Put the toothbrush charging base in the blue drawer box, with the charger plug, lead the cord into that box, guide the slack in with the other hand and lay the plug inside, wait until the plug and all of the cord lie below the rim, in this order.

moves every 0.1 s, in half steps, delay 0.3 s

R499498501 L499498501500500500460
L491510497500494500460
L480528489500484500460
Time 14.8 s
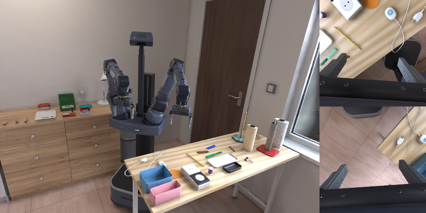C520 R448624535500600500595500469110e414553605 L539634533500600500405500531110e534547606

L468550478500472500500
L459564470499462499500
R499500504 L454574468499458499470
L452574466499458501500
L452574466499458501500
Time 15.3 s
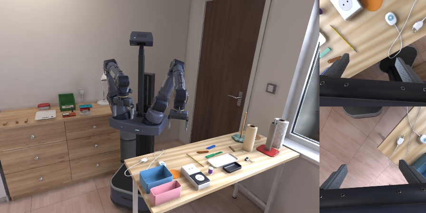C520 R448624535500600500595500469110e414553605 L533644528500600501401500512084e535549597

L454572468499458499500
L454572468499458499500
L452574466499458501500
L458566472499462501500
L465554478499468499500
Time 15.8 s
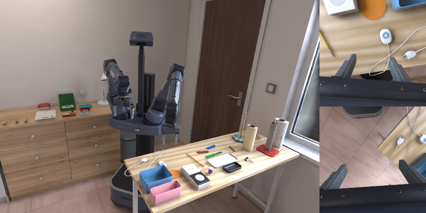C520 R448624535500600500595500469110e414553605 L520664518501600500404501473068e532555577

L477534487499480499500
L489512495499492501500
hold
hold
hold
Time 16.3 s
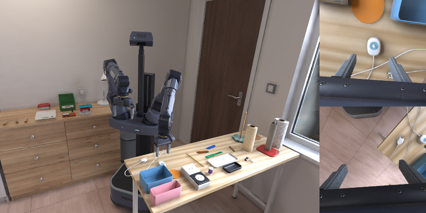C520 R448624535500600500595500469110e414553605 L513677513500600500413500451068e526561565

hold
hold
L499496504
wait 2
L499500501
L499518499500496500500
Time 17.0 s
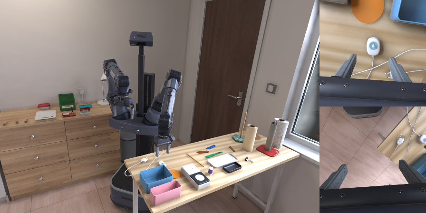C520 R448624535500600500595500469110e414553605 L513677513500600500413500451068e527561566

L500540497499492499500
R499498501 L500554497500490497500
L500556500501490499500
L500548500500494500500
L500540500
L499532501
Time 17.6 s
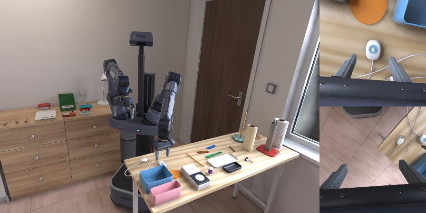C520 R448624535500600500595500469110e414553605 L513684512501600500415501447068e525565561

L499524501
L499510501
hold
hold
hold
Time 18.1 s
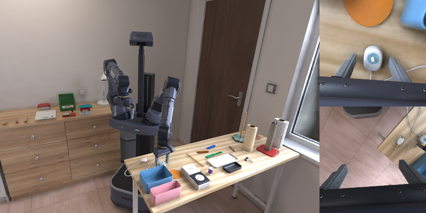C520 R448624535500600500595500469110e414553605 L513695512501600500417501445068e523571554

L499498501500500500460
L499498501500500500460
L499498501500500500460
hold
L500498503500500500460
L500498503500500500460
L499498501500500500490
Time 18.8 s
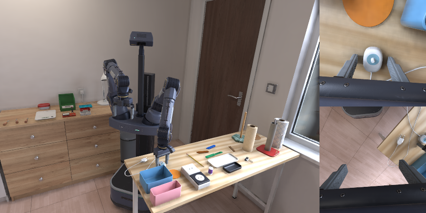C520 R448624535500600500595500469110e414553605 L513695512500600500416501445048e523571554

L499498501499500499490
L499498501499500499490
hold
hold
hold
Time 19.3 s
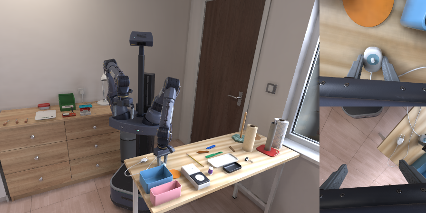C520 R448624535500600500595500469110e414553605 L513695512501600500416501445038e523571554

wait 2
L499472499499496501500
L498442496499492501500
L498412493500488500500
L498400487500484500500
L498398470500478500500
L497412456501474501500
L497438439501462501500e493506490
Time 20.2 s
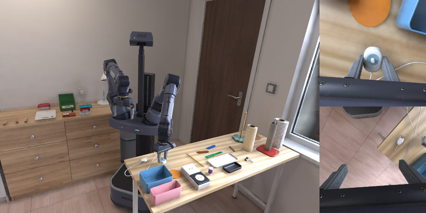C520 R448624535500600500595500469110e414553605 L513682510500600500420500439038e524563563

L498466429500450500500e485524467
L496486417500444500500
L494496407499444499500
L496504408499442499500
L496512425497448500500
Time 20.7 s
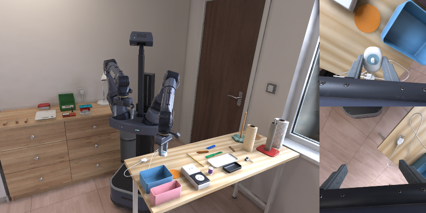C520 R448624535500600500595500469110e414553605 L512665495500600500446500416038e521565559

L498528446497466500500
L499540469
L500530489
hold
L500498503
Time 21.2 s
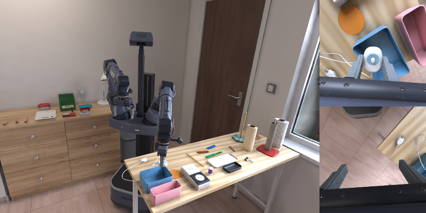C520 R448624535500600500595500469110e414553605 L511668475500600500485500401038e515577547

hold
hold
hold
L497524503
L497552503
L500570503
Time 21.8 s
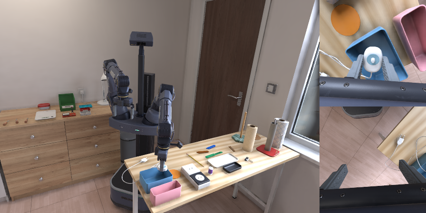C520 R448624535500600500595500469110e414553605 L511672474500600500485500401038e514580545

L501572501
L499558501
L497542503
L499528501
L500520503501500499500
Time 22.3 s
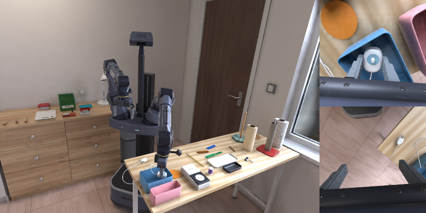C520 R448624535500600500595500469110e414553605 L511686474500600500485500401038e514587541

L499510501
hold
hold
hold
R497498503500500500460 L500498503499500501514
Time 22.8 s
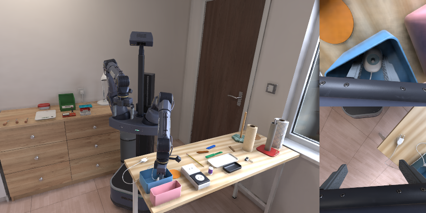C520 R448624535500600500595500469110e414553605 L511694473500600501485501401038e513592539

R497498503500500500460 L500498503499500501512
R499500501500500500460
R500500503
R499498504500500500460
R499498504499500499473
hold
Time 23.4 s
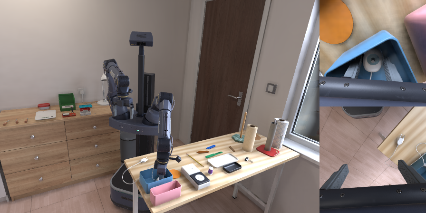C520 R448624535500600500595500469091e414553605 L511694473500600500485500401050e514592539

hold
hold
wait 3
L497482503
L497456503
L499428501
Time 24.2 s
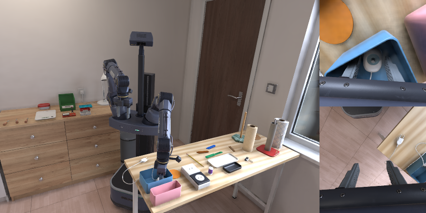C520 R448624535500600500595500469057e414553606 L511694474500600500485500401050e514592539

L500406503
R506508500500502500500 L501402501496506499500
R518528495500508500500 L501420499490518499500
R534550490500512500500 L501444496484530499500
R546568489500516500500 L501464496479542499500
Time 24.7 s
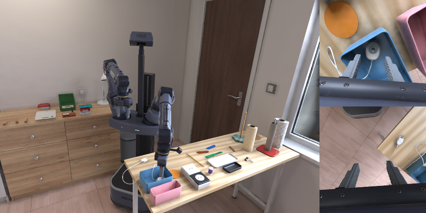C520 R448624535500600500595500468057e414553605 L512675474500600499483499401050e514581545

R553578487500520500500 L500474494474548498500
R553576487497520500500 L500478494474548498500e536474529
R552576486497520500500 L498478496473550499500
R553578484499520499500 L498478496473550499500
R553580484500520500500 L497478497473550499500
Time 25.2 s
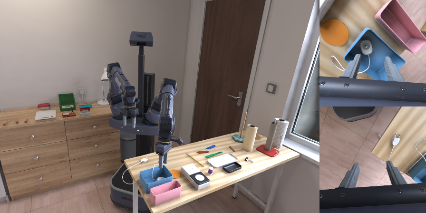C520 R461642531500600500589500454057e424560597 L512666472497598479448481417050e520571553

R552578486500518500500 L496478496474550498500
R556580487499518499500 L496476496472550498500
R555580485499520499500 L497474497473550499500
R548572487499518499500 L496476499473550499500
R538556489499514499500 L496476499474550498500
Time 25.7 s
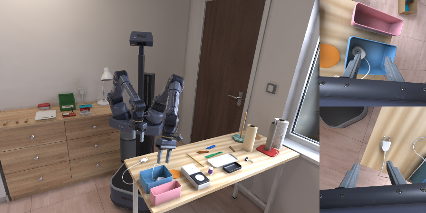C520 R474662527499600501580501440057e435570589 L511661470485591462419466451050e529568559

R525536494499510499500 L496476499473550497500
R510514498 L496476499473550499500
R501502501 L494476500473552499500
L496476502473550499500
L496474502473550499500
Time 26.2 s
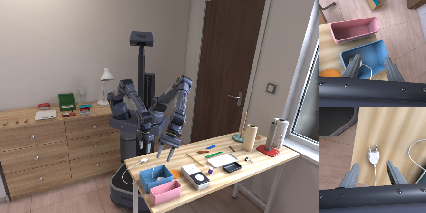C520 R484677524500600500571500430057e446583583 L511655469465580452408462502050e544570565

L496476502473550499500
L494476503473550499500
L496476504474550498500
L496476504473550497500
L496476504472550498500
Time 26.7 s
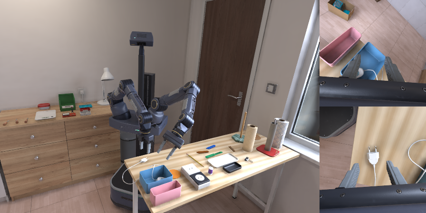C520 R484677524500600500571500430057e446584583 L510648469441568456423470557050e561583567

L495478506473550499500
L497478506473550499500
L497480506476546499500
L497482506482538499500
L497488506487526499500
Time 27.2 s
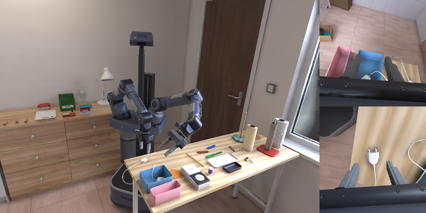C520 R484677524500600500571500430057e446584583 L509642469425559472459490590050e565595563

hold
L497496503
L497496503
hold
hold
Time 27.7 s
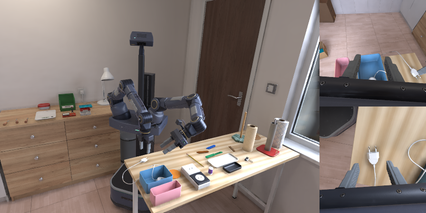C520 R484677524500600500571500430057e446584583 L509640470420557481477499597050e563599559

hold
R499498504
hold
R497496503
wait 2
R499522501500498500500
R499546501500496500500
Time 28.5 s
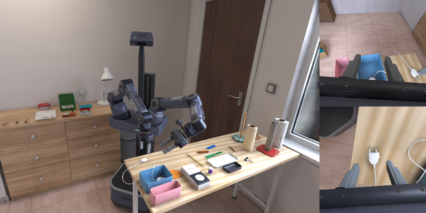C520 R484677524500600500571500430057e446583583 L509640470420557481477499597050e563599559

R497558500
R497556500500496500500
R497546500
R499536501
R499528501
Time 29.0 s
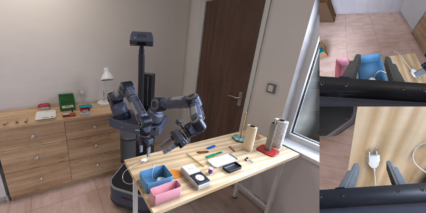C520 R484687523500600500573500431057e447589580 L509640470420557481477499597050e563599559

R499522501
hold
R499502504
hold
hold
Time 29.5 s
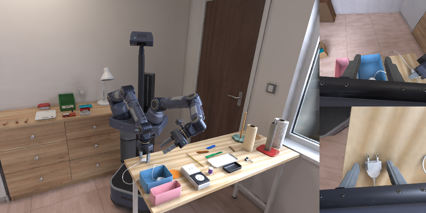C520 R484696523500600500574500432057e448594579 L509640470420557481477499597050e563599559

R499496501499500501460
R499498501499500501460
R499498501500500500460
R499498501500500500460
R499498501500500500465
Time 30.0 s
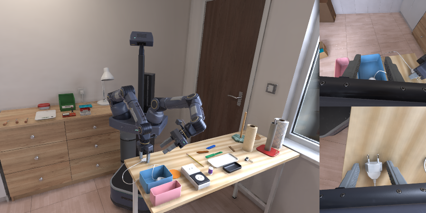C520 R484696523500600500574500432057e448594579 L509640470420557481477499597050e563599559

hold
hold
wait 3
R500470503499498499500
R499440501499494499500
R499412499500490500500
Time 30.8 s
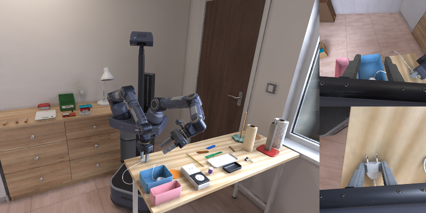C520 R484696523499600500574501432034e449594579 L509640470420557481477499597050e563599559

R496402496501486499500
R497404492499470499500
R494418492497454500500
R494424489497446500500
R492420485496444499500
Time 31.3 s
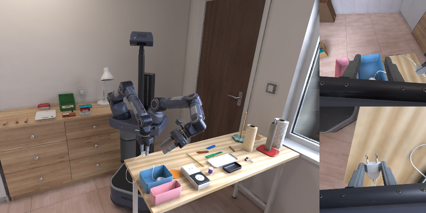C520 R484680522500600500578500438034e445585582 L509640470420557481477499597050e563599559

R494416483496442499500
R494416483494442500500
R492418482492444500500
R491420480489444500500
R492422479487444502500
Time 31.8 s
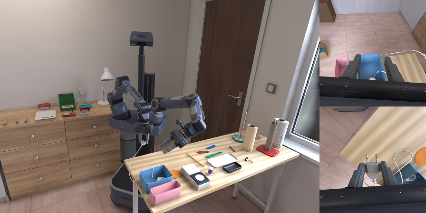C520 R482655518502600496599497487034e438577584 L509640470420557481477499597050e563599559

R492426479486444503500
R494424478483444503500
R492424479483444501500
R494426480484446502500
R492426479483446503500
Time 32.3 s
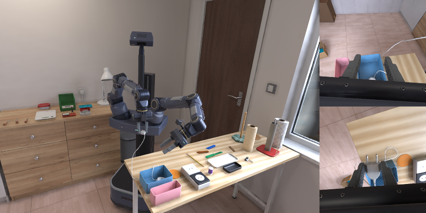C520 R480635512505599487592501539034e434573585 L509640470420557481477499597050e563599559

R494428478478450506500
R492428476473452508500
R492428476469454509500
R492430476468454511500
R494428475465454511500
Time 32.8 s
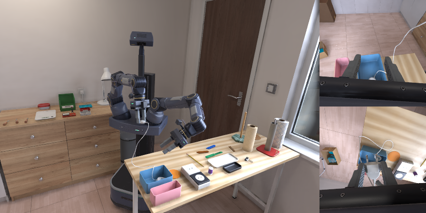C520 R479615505511596473562515577034e431570587 L509640470420557481477499597050e563599559

R494428475466454510500
R494428478468454511500
R494428478466454512500
R495428476464460515500
R491428475461466521500
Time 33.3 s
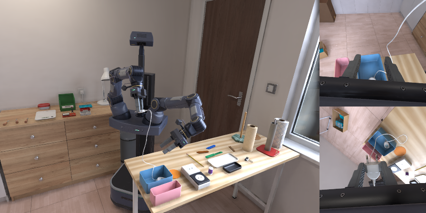C520 R477598498517587454526541587034e427566590 L509640470420557481477499597050e563599559

R492430476458468524500
R492430476457470525500
R491428478457472525500
R492428476457472525500
R492428476457472525500
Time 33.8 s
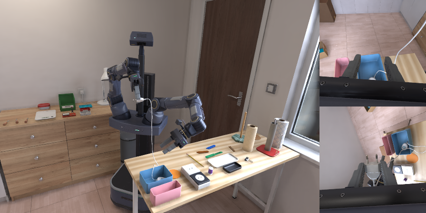C520 R476579491523572434486569571034e423562593 L509640470420557481477499597050e563599559

R492430479457472525500
R492430479456476527500
R491428480454482528500
R491432480451490528500
R489434479450496527500
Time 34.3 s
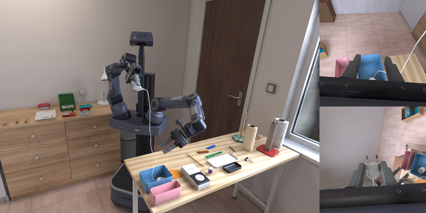C520 R474560484528548417453582532034e419560596 L509640470420557481477499597050e563599559

R491434480450500527500
R491432483451500528500
R492434485450500530500
R490432485449500529500
R491434486450498527500
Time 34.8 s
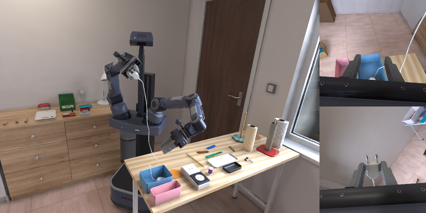C520 R472540477526513404428568489034e419558598 L509640470420557481477499597050e563599559

R491436486451500526500
R493446488458500524500
R497458494468500519500
R496474499480500509500
hold
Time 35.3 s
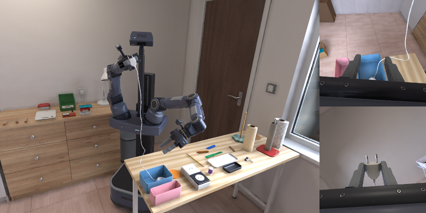C520 R470523472528477407413535465034e424561595 L509640470420557481477499597050e563599559

hold
R496500504500500500500
hold
hold
hold
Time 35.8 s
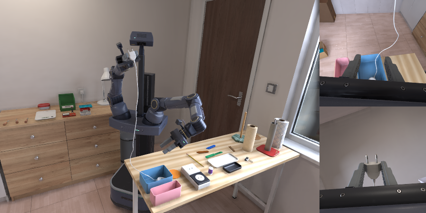C520 R470519471531468410412525461034e428562594 L509640470420557481477499597050e563599559

hold
hold
hold
hold
hold
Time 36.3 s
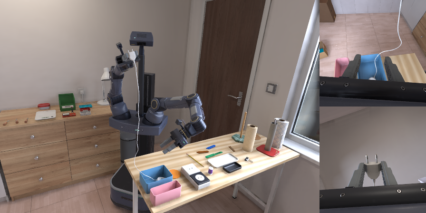C520 R470519471531468410411525461034e427562594 L509640470420557481477499597050e563599559

hold
hold
hold
hold
hold
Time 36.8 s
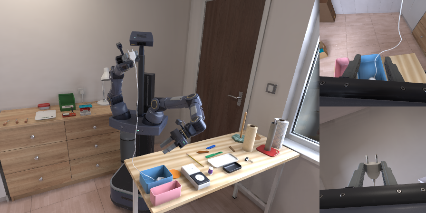C520 R470519471531468410412525461034e427562594 L509640470420557481477499597050e563599559

hold
hold
hold
hold
R496490510497500500500 L499498504497500500516
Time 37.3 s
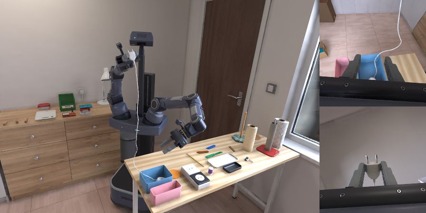C520 R470519471531468410412525461034e427562594 L509640470420557481477499597050e563599559

R493478516494500497500 L496498504
R491466524491500497500 L485500513500500500500e506504503
R491460527491500497500 L471506522
R490456529490500496500 L459510532
R488458527490500496500 L449512540
R492464526491500497500 L446512543
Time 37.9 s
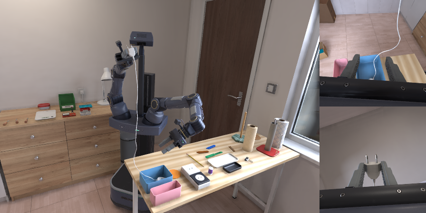C520 R469514474531464412412524459034e430561597 L507640472420557481477500597061e564599560

R492470520493500499500 L446512543
R495484511496500499500 L453510535
L466508528
R499500504 L479504519
hold
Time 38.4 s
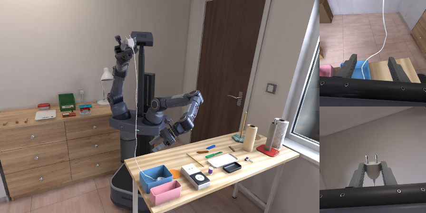C520 R467505479530457415412523458034e433560600 L494644482420557481477500597066e566595565

L497496503497500500500
R499498504
L499498501500500500500
hold
hold
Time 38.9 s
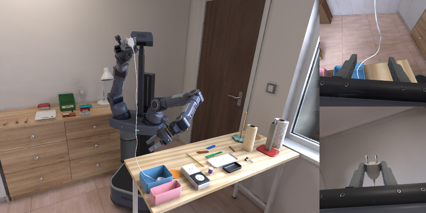C520 R467505479530457415412523458034e434560600 L490645484420557480477501597066e567594566

hold
R497500506
hold
R497498506
R497498506
hold
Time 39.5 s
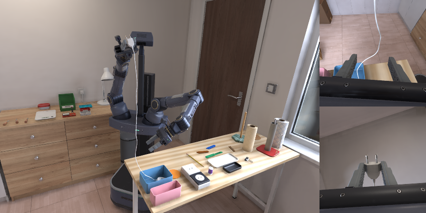C520 R467505479530457415413524458034e434560601 L490645484420557481477500597066e567594566

hold
L483512506500500500489
L465528511
L449538513
L441546510
L439546503
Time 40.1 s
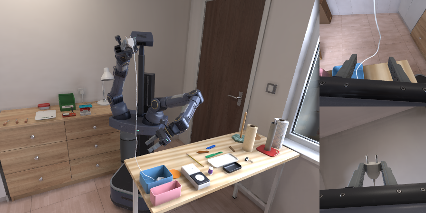C520 R467505479530457415412523458034e434559601 L487648485420557481477500597065e566595565

L440542496
L453532494
L463526496
L479514499
hold
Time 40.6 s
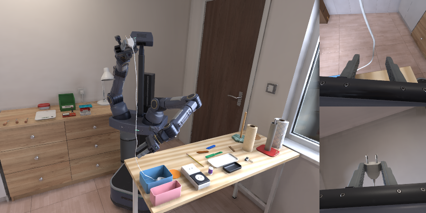C520 R467505479530457415412524458034e434559601 L472660485420557481477500597055e562601557

hold
hold
L499498501499500499460
L499498501499500499460
L499498501500500500460
hold
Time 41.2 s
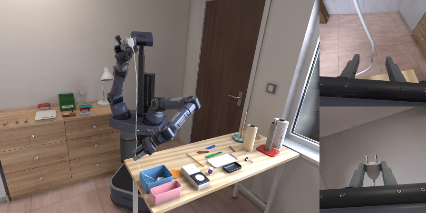C520 R467505479530457415412523458034e434559601 L470662484420557480476500597055e560602555

L499496504500500500460
L499496504500500500463
hold
hold
hold
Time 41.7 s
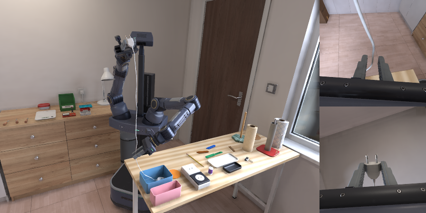C520 R467505479530457415412523458034e434559601 L470662484420557480476500597009e560601555

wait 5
R497500503 L503498500
R499506499 L517496491501502493500
R503512494 L536492479501504484500
R503512494501500501500 L554488466501508479500
R501508499 L568486460502508474500
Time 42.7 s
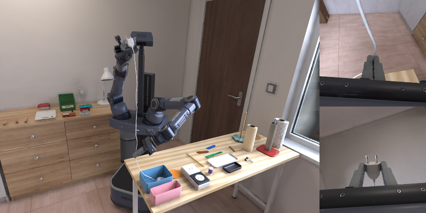C520 R467505479530457415412523458034e434559601 L470662484421558481477500597001e560602555

L571486457505508472500
R499504501 L569490458503510470500
R503518491503500500500 L561510464503510467500
R505536483506500503500 L549528474503510467500
R504536484509500503500 L526532486502508474500
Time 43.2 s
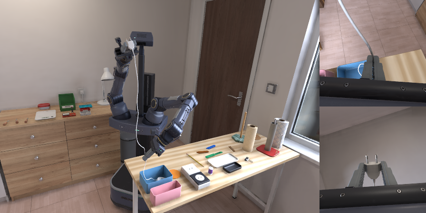C520 R467508477530458414412523458034e435561599 L489659472436576488485503599001e552596551

R501526493509500503500 L508526497501504484500
R501524496509500503500 L503524503501504490500
R501526496510500504500 L500522503501504490500
R503524494509500503500e456502483 L500524503501502490500
R501520496509500503500e451508476 L500522503501502490500
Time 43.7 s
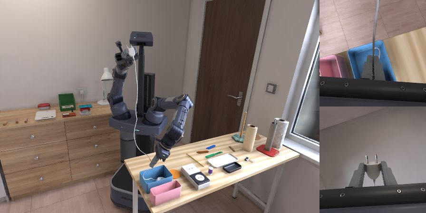C520 R469515473531464412412524459034e433562597 L496666468451587493492503600001e545597546

R501520499509500503500e447512472 L502524504501504490500
R500530500514500505500e445516471 L503538503501504484500
R501548499524498509500 L503552503502506480500
R504560498529498510500 L504560504501508479500
R506564497529498510500 L506560503501506479500
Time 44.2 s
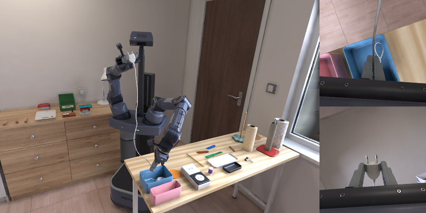C520 R469523470531475408410525463034e419564591 L497675468461592496496502600001e541600543

R506556500526498508500 L506552505502506480500
R501544499519500504500 L504538504501504484500e481522485
R499524501510500501500 L503520503500502492500
hold
R499500504
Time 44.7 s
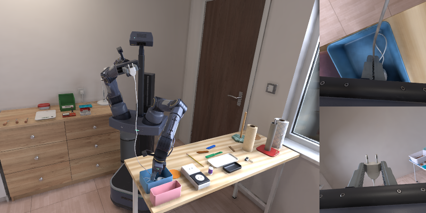C520 R470538468533500405409527468034e415567587 L498690469478598500502500600001e534605539

L497498503
hold
hold
L499498501500500500540
L499498501500500500540
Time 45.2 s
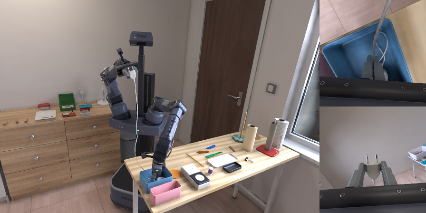C520 R470540468533501406409527469034e414567587 L498691469479598500502501600001e534606539

L499498501500500500540
L500496503500500500540
L500496503500500500534
hold
hold
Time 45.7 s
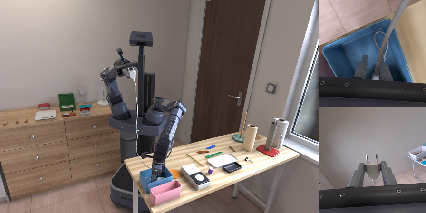C520 R471540468533501406409527469034e414567587 L498691468479598500502500600027e534606538

hold
hold
hold
L499496504
L503474503
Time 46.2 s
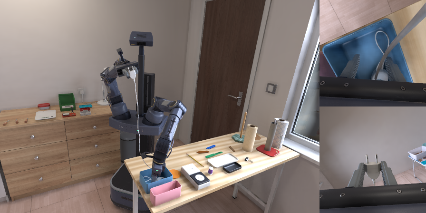C520 R471540468533501406409527469034e414567587 L498691468479598500502500600054e534606538

L509446503
L511420502499500501500
L509404505499498507500
L497404509498492523500
L485414510496486543500
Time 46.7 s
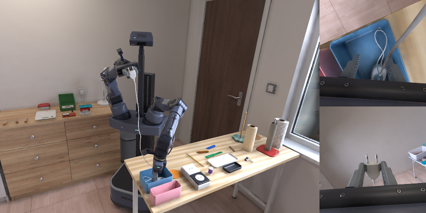C520 R471540468533501406409527469034e414567587 L500681469479598500502501600054e535600541

L476414511495484553500
L473410511495482555500
L471406511493482557500e564502540
L473410511493482554500e559508539
L478422509494484547500
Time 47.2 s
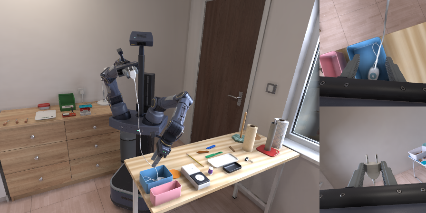C520 R471540468533501406409527469034e414567587 L497659470450586493491503600054e545594548

L482438508496488537500
L489460506498494523500
hold
hold
hold
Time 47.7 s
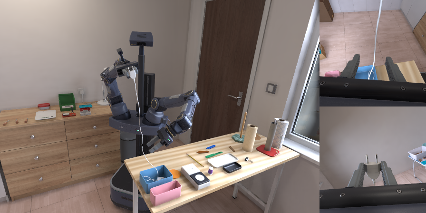C520 R471540468533501406409527469034e414567587 L492639472421558481476500597054e559594559

L486504500
L472512498
L457520496
L453522494
L456520494
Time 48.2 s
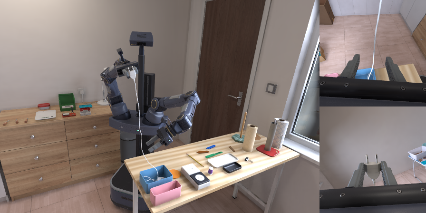C520 R471540468533501406409527469034e415567587 L489640472420558481477500597054e559594557

L467516497
L482508499
hold
hold
hold
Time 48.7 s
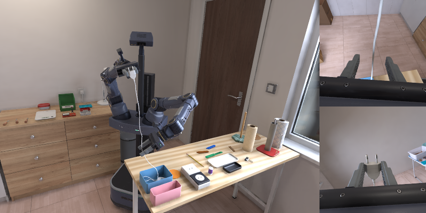C520 R470540468533501406409527469034e415567587 L479645470421558481477500597054e555597553

L497496503500500500460
L497496503500500500460
L497498503500500500460
hold
L500498503500500500460
L500498503497500500470
hold
L497498503500500500500
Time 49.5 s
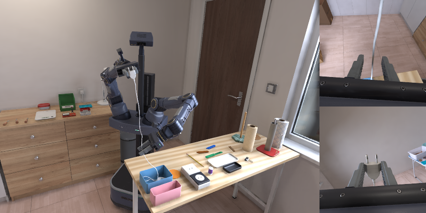C520 R471540468533501406409527469034e415567587 L479645470421558481477500597023e555597553

hold
hold
hold
hold
hold
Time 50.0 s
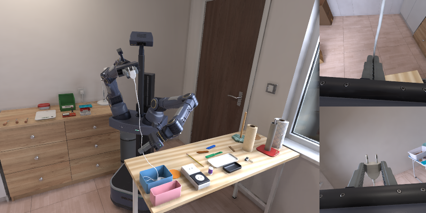C520 R471540468533501406409527469034e415567587 L479645470420557481477500597001e555597553

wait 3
R497512503504500498500 L503504503500502494500
R497534500514500497500 L511516502501504487500
R496556496523502496500 L520530499502506480500
R497570494527502498500 L528542499503508473500
R497572494527502498500 L530548500503510470500
R497564497524502498500 L530548500503510467500
R499556499521502498500 L528546499503510467500
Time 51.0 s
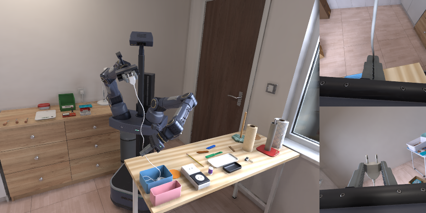C520 R470550466532514406409533474034e414568586 L483651470428568485481502598001e552596551

R497552500518502498500 L528546499503510467500
R496550499516502498500 L527546501503510467500
R496554499517502497500 L524544503503512467500
R497558500520504497500 L523546502503510470500
R497556500517504497500 L518548501502506477500
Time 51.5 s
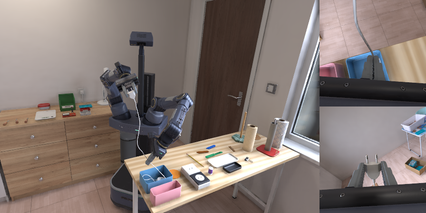C520 R470566465531531410410540483034e414571583 L491665469450586493491503600001e544596546

R499556501517504497500 L516550501502504483500
R497558500517504497500 L513552501501506484500
R496556499516504498500 L510550501500506486500
R494558500516504498500 L507552504501504484500
R496554502516504498500 L506548503501504487500
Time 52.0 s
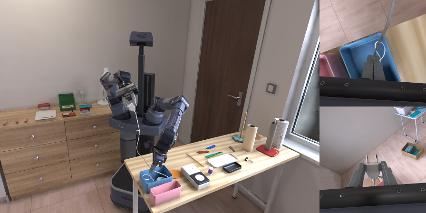C520 R470581464529543415411544492034e415574581 L496677469467594498498501600001e538599542

R496546502514504497500 L503538503501504490500
R499532501 L503526503501502493500
R497514503503502500500 L500510503
L500500503499500499500
hold
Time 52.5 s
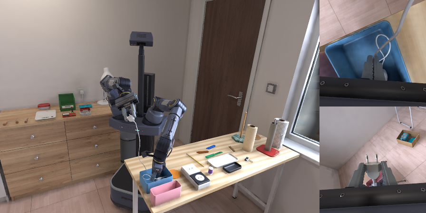C520 R469595463528554420412547501034e416578578 L498690469478598500502500600001e534604539

hold
hold
hold
R499496504
hold
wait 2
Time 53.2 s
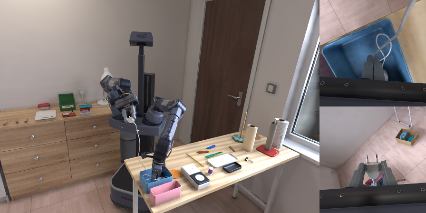C520 R469596463527554420412547502034e416579577 L498691469479598500503500600001e533605538

L497496503500500500540
L497496503500500500540
L499498501500500500540
L500498503500500500540
L500498503500500500540
L500498503500500500538
hold
L497498503
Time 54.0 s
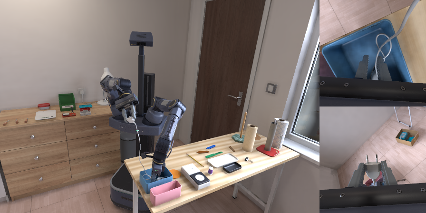C520 R469596463527554420412547502034e416579577 L498691469479598500503500600024e533605538

hold
hold
L500492503
L506468503
L510440504e510478510
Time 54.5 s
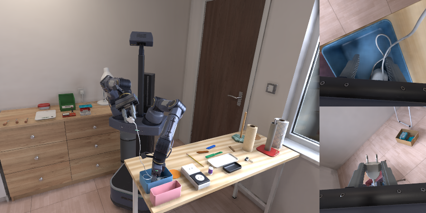C520 R469596463527554420412547502034e416579577 L498691469479598501503500600055e533605538

L513414507499498501500
L509404511497496509500
L492408517497490527500
L478418526496486545500
R500498503 L473416529495482553500
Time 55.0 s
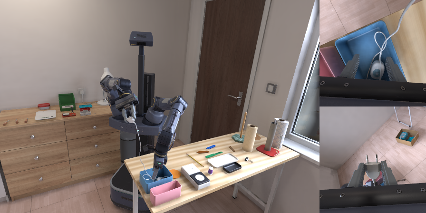C520 R469596463527554420412547502034e416579577 L500674470476597499501501600055e537596543

L470412532495482555500
L468412531495482555500
L471412531493482554500
L477424525494486544500
L484440520497490535500
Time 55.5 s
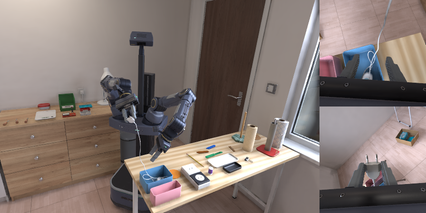C520 R469596463527554420412547502034e416579577 L494654476440580490486502599055e550589553

R497498503 L489468512498494520500
L496488504499498507500
hold
hold
L499500504
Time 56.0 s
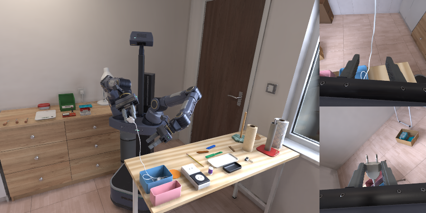C520 R469596463527554420412547502034e416579577 L490639480421558480476500597055e562588565

hold
L489500500
L477504495
L461510489
L451512485
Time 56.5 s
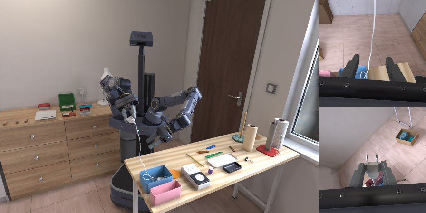C520 R469596463527554420412547502034e416579577 L490640480421558480476500597055e562588564

L453510486
L459508489
L473506494
hold
hold
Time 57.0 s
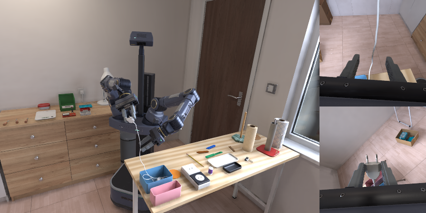C520 R469596463527554420412547502034e416579577 L478643476421558481476500597055e557591558

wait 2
L497498503500500500460
L497498503500500500460
L497498503500500500460
L500498503500500500460
L500498503500500500462
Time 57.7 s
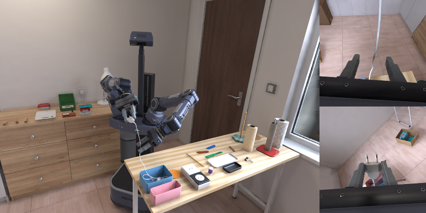C520 R469596463527554420412547502034e416579577 L477643476421558481476500597055e556591557

hold
hold
hold
hold
hold
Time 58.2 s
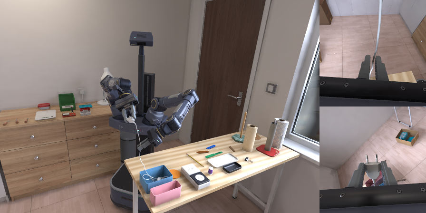C520 R469596463527554420412547502034e416579577 L477643476421558481476499597002e556591557

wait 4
R499504504501500499500 L500500503499500499500
R497526503507502498500 L508512500500504492500
R496552502513504495500 L518528495502506483500
R497572500517506494500 L527540489503508476500
R496584502518508495500 L534550488503510470500
R496584502520508497500 L536552488503510467500
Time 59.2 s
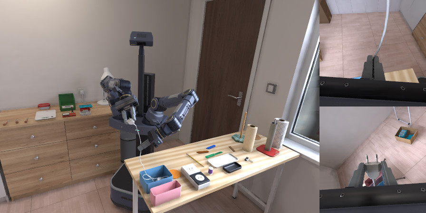C520 R469602463527558423412548505034e416581576 L479646475424562483478501598001e555591556

R494578503517508497500 L535552489503510467500
R494570503513508495500 L534548490503510467500
R494568503513508495500 L532550492505512466500
R496568504513508495500 L527548492503512467500
R496566504511508497500e501536484 L522548494502510469500
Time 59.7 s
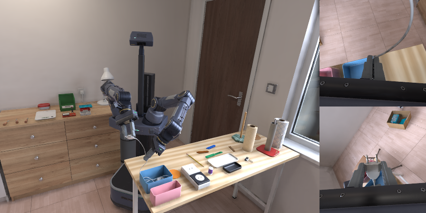C520 R468623462524568431416550520034e417588572 L489661471443582491488502599001e546593549

R494566503511508497500 L521548495502508474500
R494564503510508495500 L518548498502506483500
R497564503508506497500 L516552498501504484500e488530483
R499564504 L511554500501504484500
R499560504504500501500 L508552500500504486500
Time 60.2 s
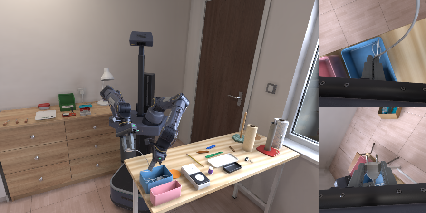C520 R467642462522574437419550531034e417596569 L495674469465593498498501600001e538597543

R497552503504500501500 L506550503501504487500
R497544503 L504542504502504489500
R497534503503500500500 L503530503501504490500
R499518504 L500514503
hold
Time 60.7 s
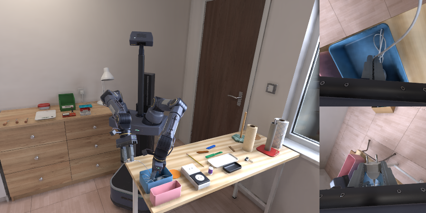C520 R467658462521577440420549534034e418602566 L498689469477597501502500600001e534604539

hold
R500498503
R500498503
L499498501500500500532
hold
hold
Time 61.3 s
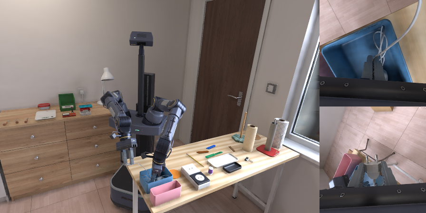C520 R467660462521578441420548535034e419604566 L498691469479598501503500600001e533605538

hold
hold
hold
hold
hold
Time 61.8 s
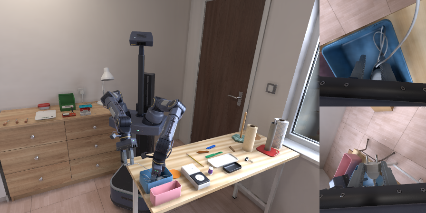C520 R467660462521578441420548535034e419604566 L498691469479598501503500600033e533605538

L500492503
L506470503
L511444502
L517420502
L521410504499498501500
L536412509499492504500
R503498503499498501500 L554424515499488510500
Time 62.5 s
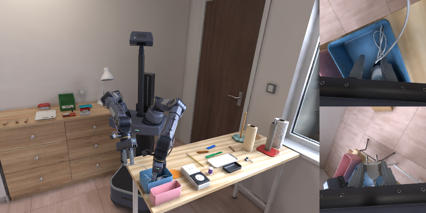C520 R467660462521578441420548535034e419604566 L499685469479598501503500600033e533601539

R521498504493490507500 L569434520499482516500
R540500504486480515500 L576446524498480517500
R558500502481472520500 L577450526498478517500
R569500502478466523500 L573452525498480517500
R575502505477462525500 L561458519499482516500
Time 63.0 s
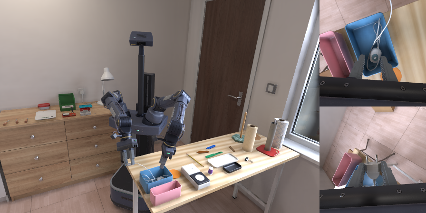C520 R470660462521577439416546529034e421605566 L514663471471596497491501600033e545588551

R571502503475462526500 L546468516499486513500
R562504504475460526500 L524480509
R551510504475460526500
R543524504475462526500
R537536507478466523500
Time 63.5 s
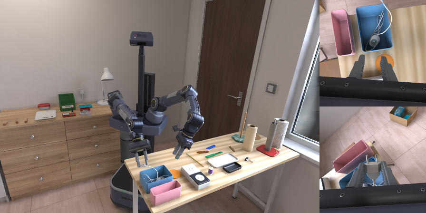C520 R489662462526569432404527491034e433610567 L530652476459591489476500597033e554584560

R524536509482472519500
R510528507486478515500
R503516506492486509500
R499504504
hold
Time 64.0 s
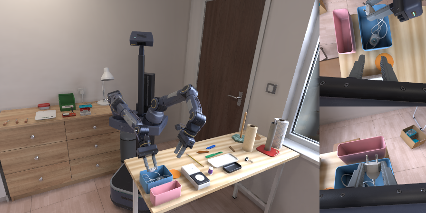C520 R499669462532563429408503461034e436615567 L531652476459591490476500597033e554584560

hold
R497512503
R496528504
R496542504
R496544504
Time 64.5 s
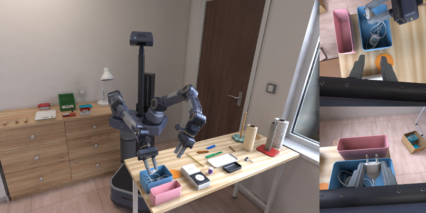C520 R499672462534562429411498455034e435617567 L531652476459591490476500597033e554584560

R499540504
R499534504499500501500
R499526504
R499518504
R499508504
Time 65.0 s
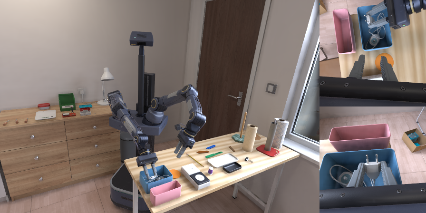C520 R499683462534562429411497455034e436624567 L531652476459591490476500597033e554584560

hold
hold
R497498506500500500514
R499498504500500500512
R497498503
hold
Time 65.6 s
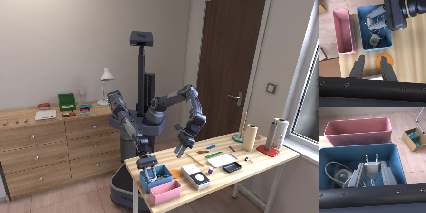C520 R499686462534562429411497455034e437627567 L531652476459591490476500597033e554584560

hold
hold
hold
hold
hold
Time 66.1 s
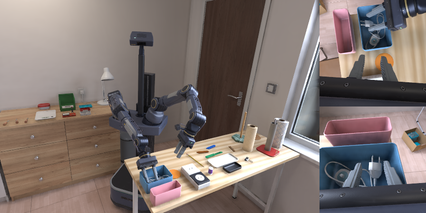C520 R499686462534562429411497455046e437627567 L531652476459591490476500597033e554584560

hold
R497494506
R496486510
R493478516
R491470522
R488462527
R483444539e476412508
R475428550e474390519
R469422559e480384530 L499496504
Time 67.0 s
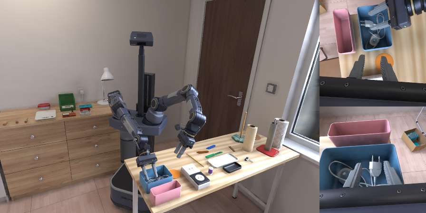C520 R498681465534561429411497455046e434615567 L531652476459591490476500597033e554584560

R470430565e489390541
R468440572e503394555
R466448578e523400569
R468462572e551418578
R470468565e572438584
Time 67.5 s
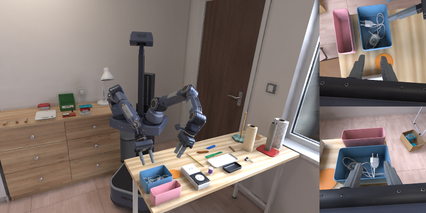C520 R491664479534561429411497455046e431584577 L531652476459591490476500597033e554584560

R472470559e566456579
R475470553
R479476546
R487486529500500500500
hold
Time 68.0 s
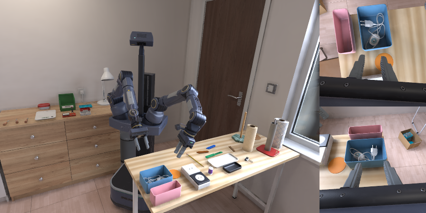C520 R483653496534561429411497455046e446567598 L531652476459591490476500597033e554585560

R500500503
hold
hold
hold
hold
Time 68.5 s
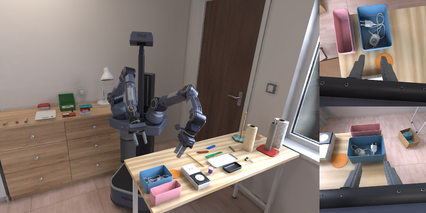C520 R481651500534562429411497455046e447565601 L531652476459591490476500597033e554585560

R500500503
hold
hold
hold
hold
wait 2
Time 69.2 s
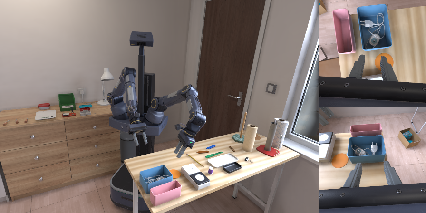C520 R481651500534562429411497455046e447565601 L531652476459591490476500597033e554585560

hold
hold
hold
hold
hold
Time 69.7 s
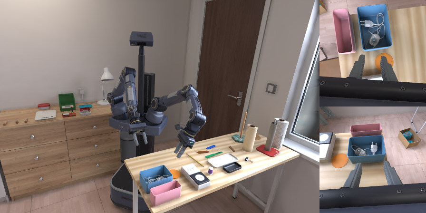C520 R481651500534562429411497455046e447565601 L531652476459591490476500597033e554585560

hold
hold
hold
hold
hold
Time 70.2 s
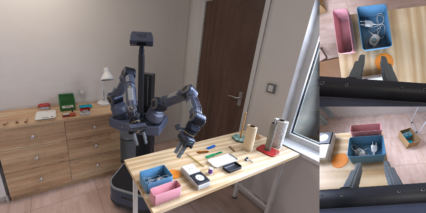C520 R481651500534562429411497455046e447565601 L531652476459591490476500597033e554585560

hold
hold
hold
hold
hold
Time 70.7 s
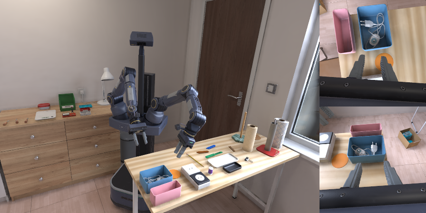C520 R481651500534562429411497455046e447565601 L531652476459591490476500597033e554585560

hold
hold
hold
hold
hold
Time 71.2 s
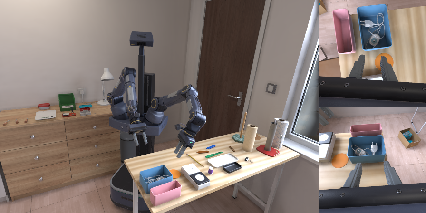C520 R481651500534562429411497455046e447565601 L531652476459591490476500597033e554585560

hold
hold
hold
hold
hold
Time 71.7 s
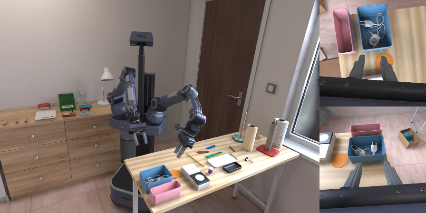C520 R481651500534562429411497455046e447565601 L531652476459591490476500597033e554585560

hold
hold
hold
hold
hold
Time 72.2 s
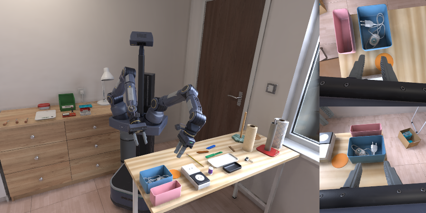C520 R481651500534562429411497455046e447565601 L531652476459591490476500597033e554585560

done
